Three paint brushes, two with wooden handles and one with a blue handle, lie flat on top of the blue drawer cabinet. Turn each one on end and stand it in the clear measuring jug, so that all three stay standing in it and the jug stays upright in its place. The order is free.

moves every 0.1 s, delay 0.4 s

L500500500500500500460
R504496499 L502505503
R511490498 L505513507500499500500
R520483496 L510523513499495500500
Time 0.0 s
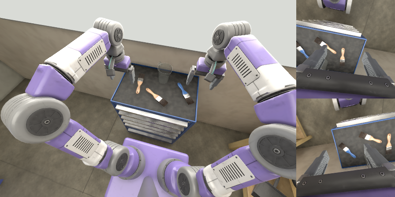C559 R558610331500600500404500526094e568565258 L468614343500600500404500527094e437563275

R528476494499500500500 L515533519498490499500
R528476494 L517540522497486499500
R522481496500500500500 L518542523496483498500
R513489498 L518542524496482498500
R505495499 L518542524497483498500
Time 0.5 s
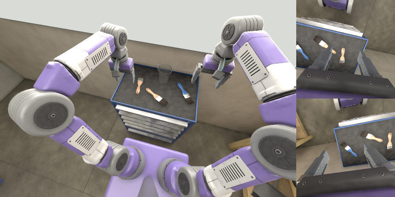C559 R563605329500600500404500526094e569565257 L471621347500600499402500522061e439563278

L519542524497483498500
L519542523496482498500
L519542523496482499500
L519542523496483498500
L519542523496483498500
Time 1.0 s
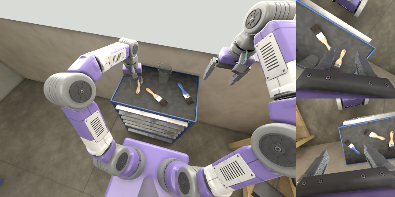C559 R572597328500600500404500526094e570565258 L481644359504600492400504491054e446568295

L519542524496483498500
L519542524496483498500
L519543524495483498500
L519542523495484498500
L518541523495485499500
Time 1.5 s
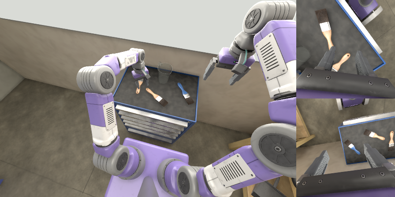C559 R572597328500600500404500526094e570565258 L491666371510598486409504459054e455580314

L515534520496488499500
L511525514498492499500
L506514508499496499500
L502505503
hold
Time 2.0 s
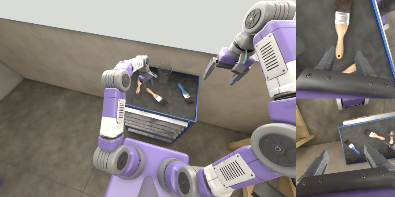C559 R571598328500600500404500526094e570565258 L501689384518597481425500434054e465600330

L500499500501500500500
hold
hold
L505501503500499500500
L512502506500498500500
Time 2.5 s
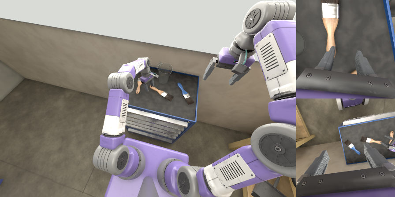C559 R572598328500600500404500526094e570565258 L503694387520596480429500430054e468609334

L520505510500495500500
L526510513500490500500
L524516512500490500500
L515521507500493500500
L506522503500496500500
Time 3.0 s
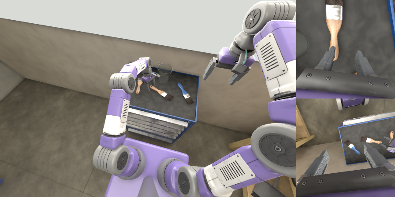C559 R572598328500600500404500526094e570565258 L507695388520596481431500428054e470610334

L501518501
L500511501
L500505500
hold
L500500500500500500460
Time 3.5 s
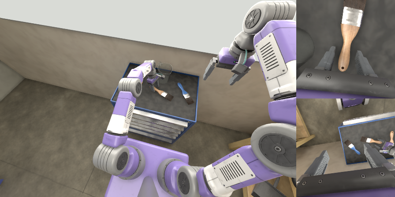C559 R571598328500600500404500526094e570565258 L515704392522596483440500420054e477621336

L500499500500500500460
L500500500500500500460
hold
L500500500500500500460
L500500500500500500471
hold
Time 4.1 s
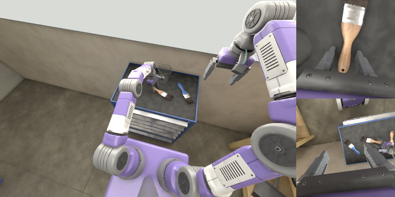C559 R571598328500600500404500526094e570565258 L515706392522596483440500420054e477623337

hold
L501496501503501501500
L502492501506502501500
L503486501511503502500
L503482501514504503500
L505477501516504504500
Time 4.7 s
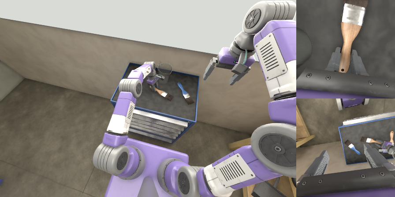C559 R571598328500600500404500526094e570565258 L515706392522596483440500420028e477623337

L505477500517504505500
L506476499517504505500
L507476498517504505500
L507477498517504506500
L507478497517503507500
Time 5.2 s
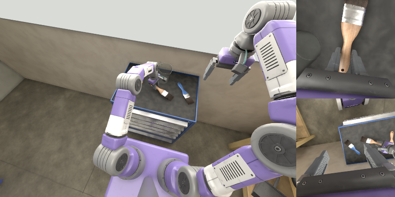C559 R572598328500600500404500526094e570565258 L517699393517598503436513425028e477607331

L507478497517503507500
L507479497517503507500
L506480498516503508500
L506481498516502509500
L506481500516502510500
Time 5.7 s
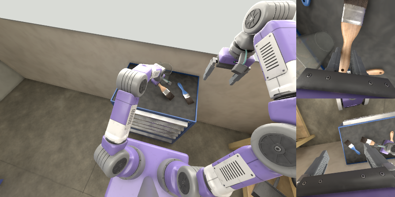C559 R572598328500600500404500526094e570565258 L520686392509594533428529437028e485589318

L506479502515502510500
L506468505514502509500
L505456507513502509500
L504448508511502509500e505492479
L504447509510501508500e498491485
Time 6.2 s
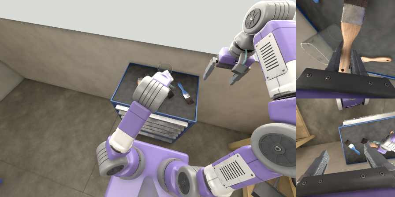C559 R571598328500600500404500526094e570565258 L523675391498580560420535451028e503584300

L503447511509501508500e496492490
L504447513508502508500e496494494
L504448516508502509500e497497499
L504450520509502510500
L504458527510502512500
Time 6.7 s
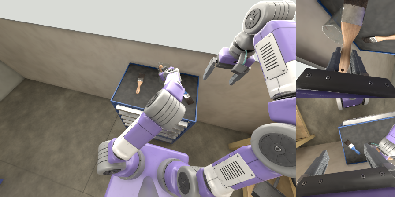C559 R572598328500600500404500526094e570565258 L526652395489563577413532461028e510582287

L505468533510503513500
L504484537509504513500
L503498538507504511500
L501505532505502508500
L500506523
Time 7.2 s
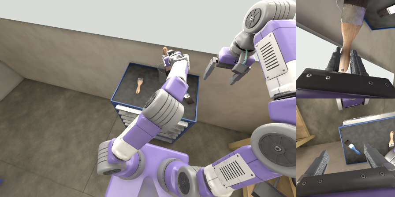C559 R572597328500600500404500526094e570565258 L528626405482548586407521469028e510581287

L500504511501501501500
L500502503
hold
hold
L501508500
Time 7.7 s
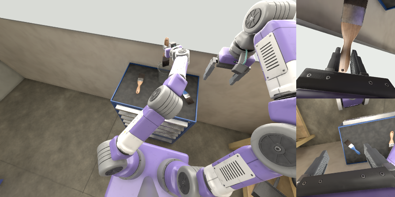C559 R571597328500600500404500526094e570565258 L530623422478534591404508474028e513593299

L501517500
L500530500
L499539502
L500546509498500501500
L500547516495500501500
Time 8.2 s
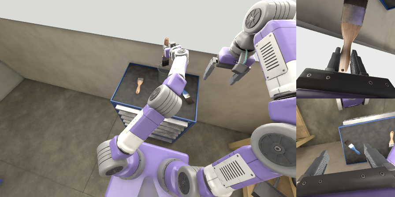C559 R572597328500600500404500526094e570565258 L530625423479534592403508475028e513594300

L500547520492500502500
L501543519491500502500
L501536514493500502500
L501528508495500501500
L501520504
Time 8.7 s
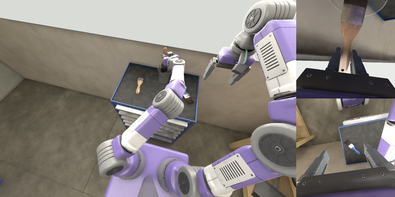C559 R571597328500600500404500526094e570565258 L530645426479537590403506475028e518605305

L501514502499501500526
L501508500
L500502500
hold
hold
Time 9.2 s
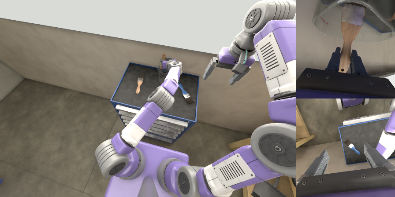C559 R571597328500600500404500526094e570565258 L530663433477546586403500474028e513618317

hold
hold
hold
L499500501498500499500
L499500502496501497500
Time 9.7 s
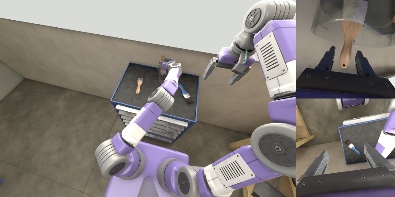C559 R571597328500600500404500526094e570565258 L531665433478546586403500475054e513619317

L497500504493503495500
L497500505491504494500
L497500506490504494500
L497500505489504494500
L497500504491504494500
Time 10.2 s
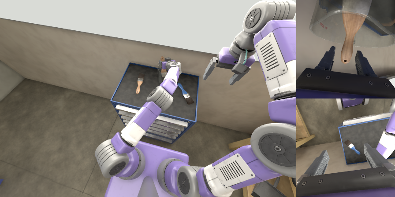C559 R571597328500600500404500526094e570565258 L530665433479549584403501475054e512618318

L498500503494503496500
hold
hold
L501500500
L500500500500500499460
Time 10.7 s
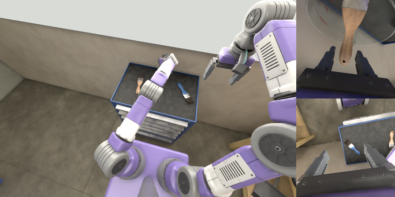C559 R571597328500600500404500526094e570565258 L529665436491565576402508481054e501616325

L499500500500500499460
L500500500500500500460
hold
L500500500500500500460
L500500500500500500469
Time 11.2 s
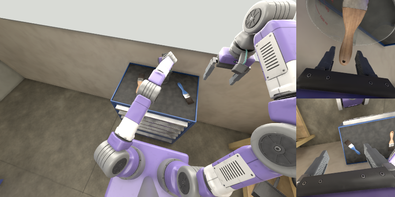C559 R571597328500600500404500526094e570565258 L529666436493567574402509483054e499617326

hold
hold
hold
hold
hold
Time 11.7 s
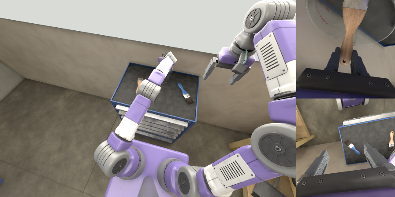C559 R571597328500600500404500526094e570565258 L529666436493567574402509483030e499617326

hold
L500497501501500500500
L500494501503500501500
L501491500506501502500
L501490500508502503500
L501489500510502503500
L501490500511502503500
L502491499512502504500
L502494499512502504500
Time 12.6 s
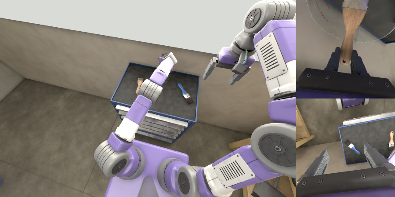C559 R571597328500600500404500526094e570565258 L529663436493562578402508484030e501615325

L502497499510502504500
L501499499509502503500
L500500499507501502500
L500501499504500501524
hold
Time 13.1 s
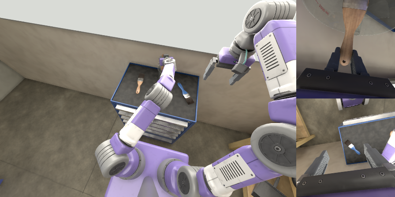C559 R571597328500600500404500526094e570565258 L530659436493544589401505490030e510611316

hold
hold
hold
hold
hold
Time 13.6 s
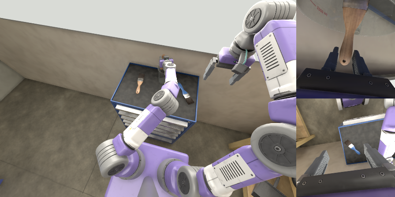C559 R571597328500600500404500526094e570565258 L530659436493536593400503491046e517616312

hold
L501496493
L503492484
L505489471496502499500
L505492462490503499500
L500497458486504499500
L493504458483505499500
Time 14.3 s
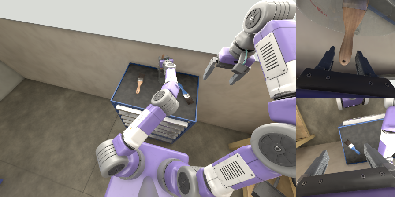C559 R572597328500600500404500526094e570565258 L530659435493537593400503491054e518615310

L482511462482506499500
L473515468482506500500
L465520474483506501500
L459523479484505501500
L456527484484505501500
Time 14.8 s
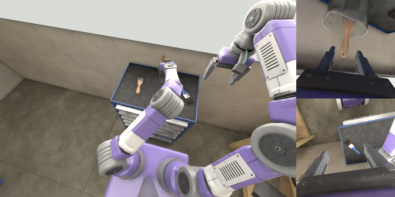C559 R571597328500600500404500526094e570565258 L530656416499553585400504496054e514594300

L456528487485504501500
L456529489486504501500
L457530489486504502500
L458532489486504502500
L461534489486504502500
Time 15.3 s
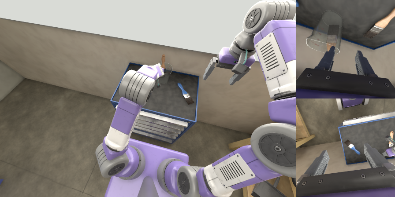C559 R571597328500600500404500526094e570565258 L512667403506576565400503506054e487579307

L464533489485503502500e463519519
L469531489486503503500e470520517
L477524491489503502500e481515512
L485517492493502502500e490510507
L493508495
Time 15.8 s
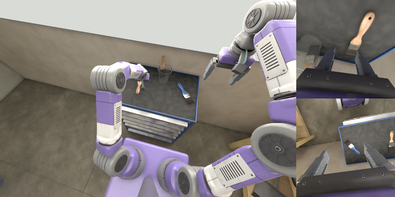C559 R571597328500600500404500526094e570565258 L489683397507590544401501512054e463583318

L497503498499500500500
hold
hold
L501507500
L501514499
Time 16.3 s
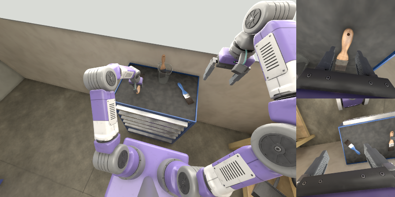C559 R572597328500600500404500526094e570565258 L478695392505596528401500516054e453590323

L500520499
L500522500
L500519500
L500514500
L500507500
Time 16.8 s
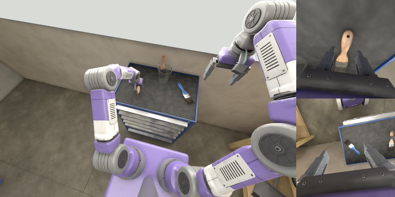C559 R571597328500600500404500526094e570565258 L478697392505596527401501516054e453592324

hold
L500500500
L500500500500500501460
L500500500500500501460
L500500500500500500460
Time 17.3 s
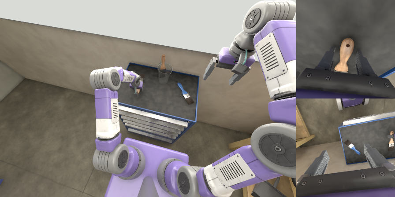C559 R571597328500600500404500526094e570565258 L478706392505596527401501516054e455596327

hold
L500500500500500500460
hold
hold
hold
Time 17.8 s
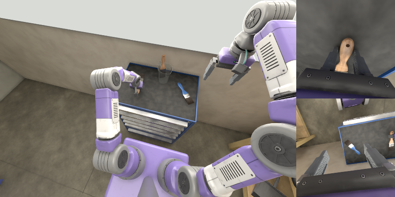C559 R571597328500600500404500526094e570565258 L478706392504596528401500516034e456596327

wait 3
L500498500499502502500
L500496500499504506500
L500492501499506510500
L500489501498509513500
L500487500497510514500
L500486500497511515500
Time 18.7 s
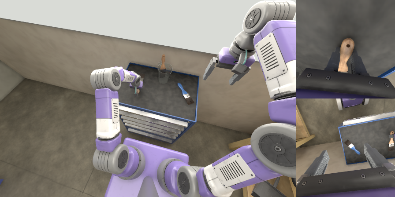C559 R571597328500600500404500526094e570565258 L478706392503596527401499517030e456596327

L500484501497511516500
L500483501497511516500
L501483501497511515500
L500483501496511515500
L500483501496512515500
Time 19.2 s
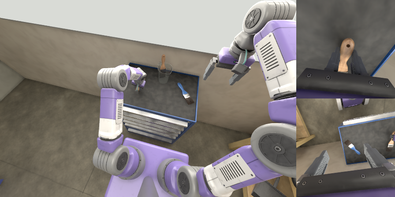C559 R571597328500600500404500526094e570565258 L478700392486596524408478533030e464594326

L501483501496512515500
L502483501496512514500
L502483501496512514500
L502483501496512514500
L502482501496512514500
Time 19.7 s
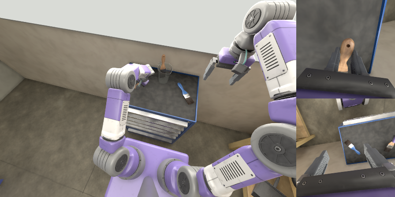C559 R572597328500600500404500526094e570565258 L478691393464590523427457553030e473594325

L502482502496512514500
L503483502496512514500
L504484501495512514500
L504483501495513514500
L504480502495513514500
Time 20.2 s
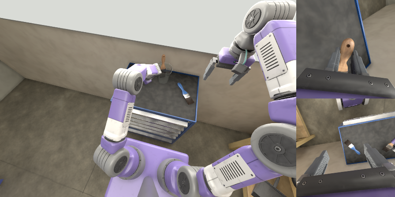C559 R571597328500600500404500526094e570565258 L479682393447580527454446571030e480594323

L505477502495513513500
L506473502495513513500
L505471502495513513500
L507469503495513512500
L507467503495513512500
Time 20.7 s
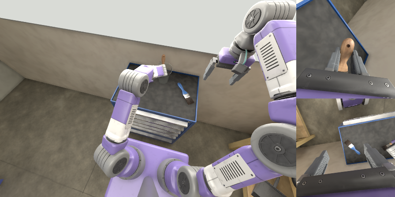C559 R571597328500600500404500526094e570565258 L481672394434567534487445583030e485593321

L509465504494514512500
L510465504494514512500
L511465505495514511500
L512465505495515511500
L514465507495515511500
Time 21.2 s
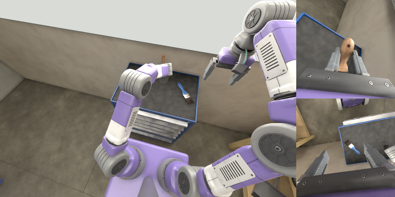C559 R571597328500600500404500526094e570565258 L485656396430555545520454587030e487588316

L516466508495515510500
L518468509495516509500
L520471511496516509500
L523474513496516509500
L526478515496517508500
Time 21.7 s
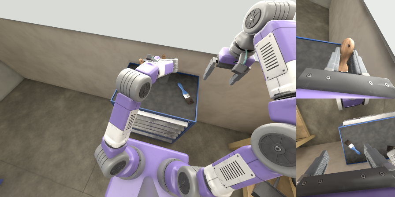C559 R571597328500600500404500526094e570565258 L491638398433546559551471581030e487582310

L529482517497518507500
L531486519499518506500
L534492521500519505500
L537497524500519504500
L538501526502517502500
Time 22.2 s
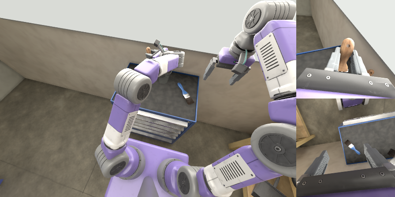C559 R571597328500600500404500526094e570565258 L502623405446541573576488564030e486579307

L537504526503515501500
L530505521503511500500
L521504515502506500500
L511502508
hold
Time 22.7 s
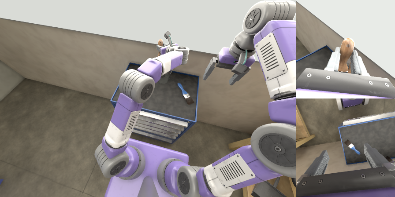C559 R571597328500600500404500526094e570565258 L521619416469538587593495535030e490584310

hold
hold
L500507500
L500517500
L500530500
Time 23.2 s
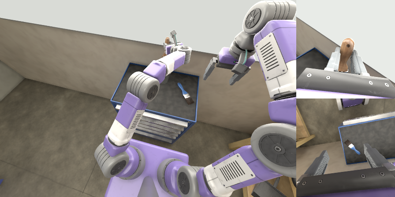C559 R571597328500600500404500526094e570565258 L531621423478535591597495525030e494590314

L500539501
L500545504498500500500e505517511
L501547508496500501500e505523515
L501548512495500501500
L502544513495500502500
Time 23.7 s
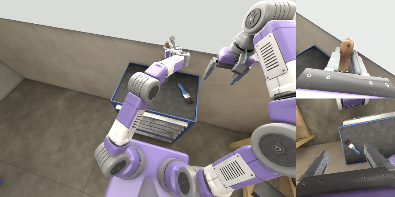C559 R571597328500600500404500526094e570565258 L531630423478535591597495525030e495591314

L501537509495500501500
L501528505497500501500
L500519503
L500514501499500500524
L500507500
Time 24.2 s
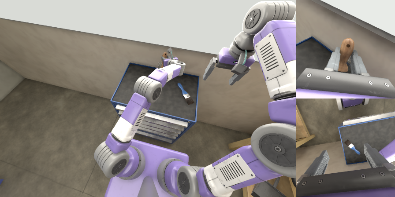C559 R571598328500600500404500526094e570565258 L531654428477542588597499526030e499604321

hold
L500500500
hold
hold
hold
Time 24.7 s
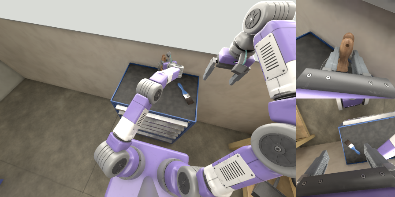C559 R571598328500600500404500526094e570565258 L531662429477544587597500526042e500611323

hold
hold
R500507505500500500460 L502494494
R500516511501499500500 L504488487
R500526519501497500500 L506481476500500501500
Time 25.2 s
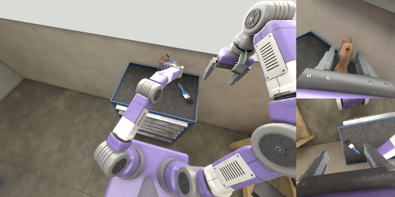C559 R571598328500600500404500526094e570565258 L531662429477544587597500526054e500611324

R500534525502494500500 L504478469499500502500
R499540529502492501500 L489479471498501502500
R499542531503491501500 L470485477498501503500
R498543532504491501500 L455492488
R499543532504491500500 L450498496
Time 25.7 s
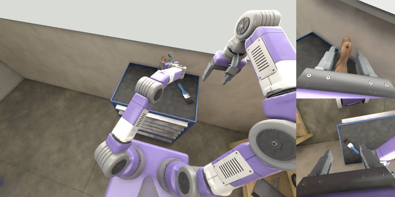C559 R571606334500600501403500523066e570566260 L533656422477543587597500525054e500605320

R500543531504491500500 L448500501
R499542531504492501500 L448501502500499499500e469485499
R499542531504492501500 L448500501
R499543532504492500500 L449500500501499499500
R499543532504492500500 L451499500501499498500
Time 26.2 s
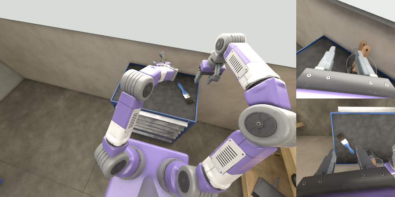C559 R571629350498600506400498507054e572571270 L514651414477544587597504524054e489587314

R499542532504492501500 L455499499501500498500
R499542531504493501500 L466498499501500499500
R499543531504493500500 L477498499
R500543531505493500500 L489498499
R500543532505493500500
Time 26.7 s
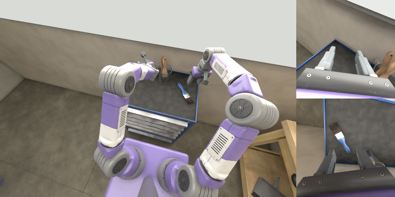C559 R571652367495599512400496492054e574581284 L487651415477544587597501525054e473579312

R499542532505493500500 L500500500
R499542531505493500500
R499540530505493500500
R499537528505493499500
R500529522504495499500
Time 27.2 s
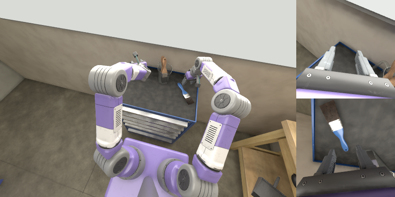C559 R570675384493598518402497478054e574598299 L479650414477543587597500525054e467577311

R500520515503497500500
R500509508502499500500
hold
hold
hold
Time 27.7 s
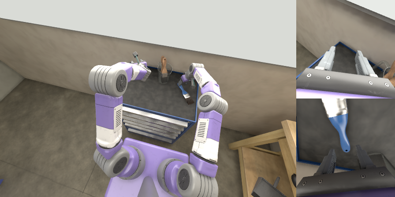C559 R570694397491596525406500467054e571619310 L479650414477543587597500525054e467577310

R499507500
R499514500
R499520500
R500520500
R500518500
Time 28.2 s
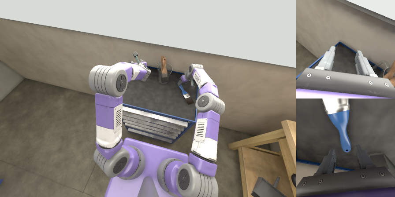C559 R570695399491596526406500467054e570622311 L479650414477543587597500525054e467577311

R500513500
R500507500
R500503500
hold
R500500500500500500460
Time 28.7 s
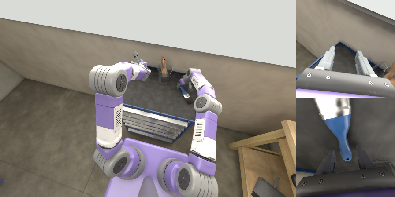C559 R570705399491596526406500467054e570627312 L479650414477543587597500525054e467577311

R500499500500500500460
R500499500500500500460
R500500500500500500460
R500500500500500500470
hold
hold
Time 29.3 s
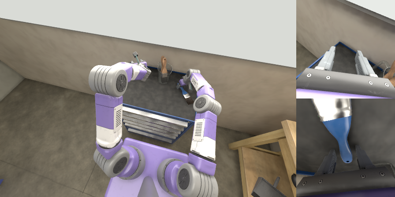C559 R570706399491596526406500467045e570628312 L479650414477543587597500525054e467577311

hold
R498495501503500501500
R496489502506500503500
R495482503510500506500
R493477503513500508500
R492473503515501508500
R491471504515501508500
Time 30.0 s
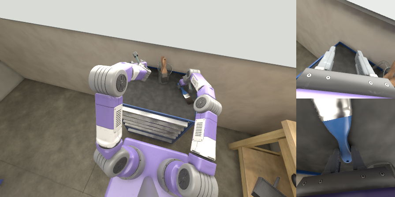C559 R570705399490596527406500467030e571627311 L479650414477543587597500525054e467577310

R491471504516501509500
R492472503517501508500
R492474502517501508500
R492475502517501508500
R492476503517502507500
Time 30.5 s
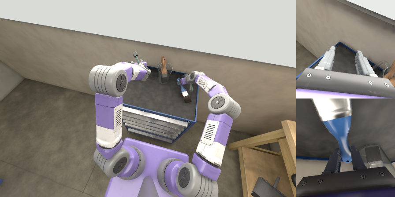C559 R566693401479585549406496467030e581613303 L479650414477543587597500525054e467577311

R492477503517502507500
R492479502517502506500
R492480502517502506500
R489478503518502506500
R488474504518502506500e509510496
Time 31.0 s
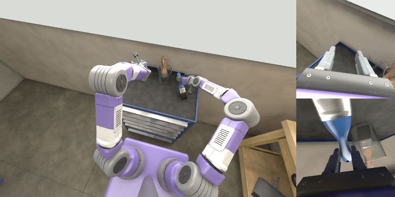C559 R561679402471561573406493468030e591609294 L479650414477543587597500525054e467577311

R488463504515502505500e502498497
R488451505513502503500e498488496
R489446504511502502500e495482495
R489446504510501502500e493481496
R488446506510501502500
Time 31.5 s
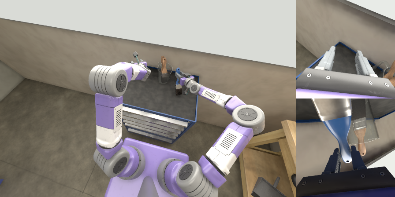C559 R556667404469531590405493470030e599614290 L479650414477543587597500525054e467577311

R487447507511501502500
R482450508513501503500
R480455510515502503500
R477469514516502502500
R476485516515501501500
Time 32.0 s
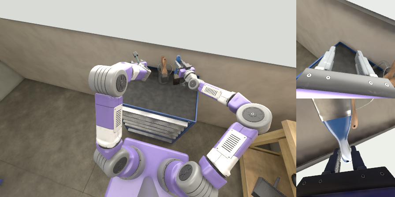C559 R550639406471510595404495471030e596605288 L479650414477543587597500525054e467577311

R479498515511501501500
R484503512506501501500
R492503507
R497501502501500500500
hold
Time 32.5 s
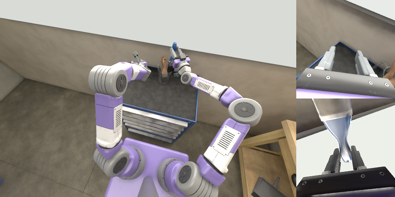C559 R539620413473484595404499472030e590607295 L479650414477543587597500525054e467577311

hold
R501508500
R500517500
R500530500
R501539500
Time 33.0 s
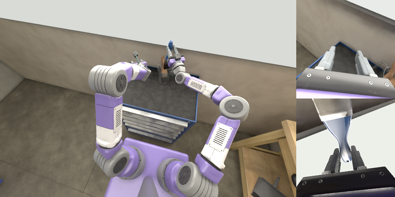C559 R535621416474478594404500473030e586611299 L479650414477543587597500525054e467577311

R501545500
R500545500e502532507
R500538500e501530506
R500529500
R499523500
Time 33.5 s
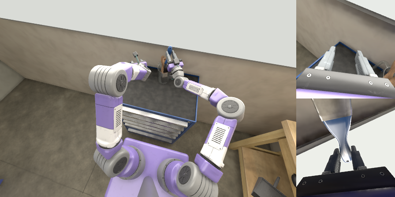C559 R535632416474478594404500473030e587618301 L479650414477543587597500525054e467577311

R500518500
R500516500
R500516500
R500514500
R500513500
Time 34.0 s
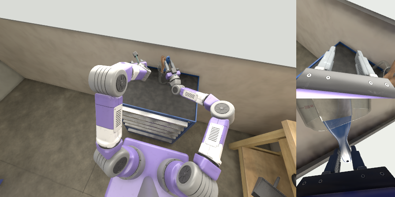C559 R535651416474478594404500473030e587631304 L479650414477543587597500525054e467577310

R500511500
R500510500500500500524
hold
hold
R500501500
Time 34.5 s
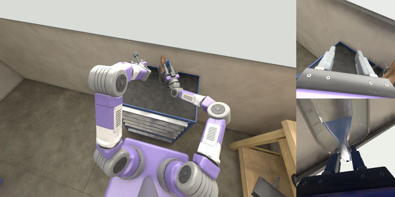C559 R535659416474478594404500473030e586637305 L479650414477543587597500525054e467577310

hold
hold
hold
hold
R503497491
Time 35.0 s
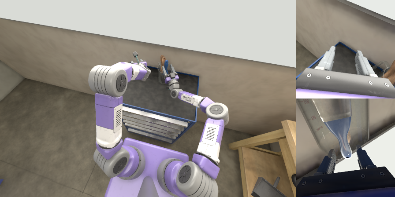C559 R535661416474478594404500473054e586638305 L479650414477543587597500525054e467577310

R506494480
R511487468499500501500
R513481459499499501540
R514478455
R512479455501500500500
R509483464e519481477
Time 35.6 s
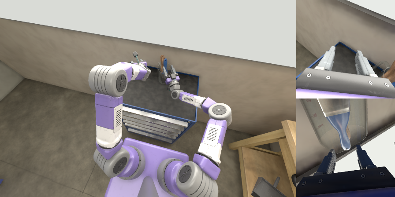C559 R536660412474478594404500473054e589636303 L479650414477543587597500525054e467577310

R506488476501500499500e512488484
R503494489
R501498497
hold
hold
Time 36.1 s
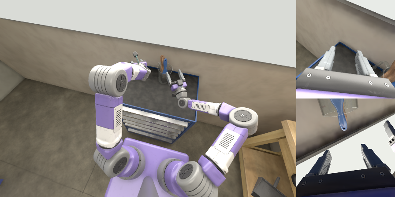C559 R542651390474479594404499473087e602623290 L479650414477543587597500525054e467577311

hold
hold
hold
hold
hold
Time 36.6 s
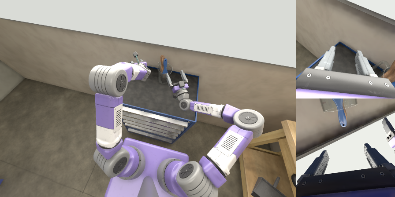C559 R543649387474478594404500473094e603621288 L479650414477543587597500525054e467577311

hold
hold
hold
hold
hold
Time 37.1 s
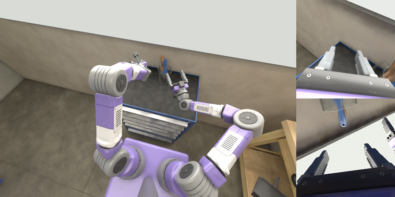C559 R543649387474478594404500473094e603621288 L479650414477543587597500525054e467577311

done
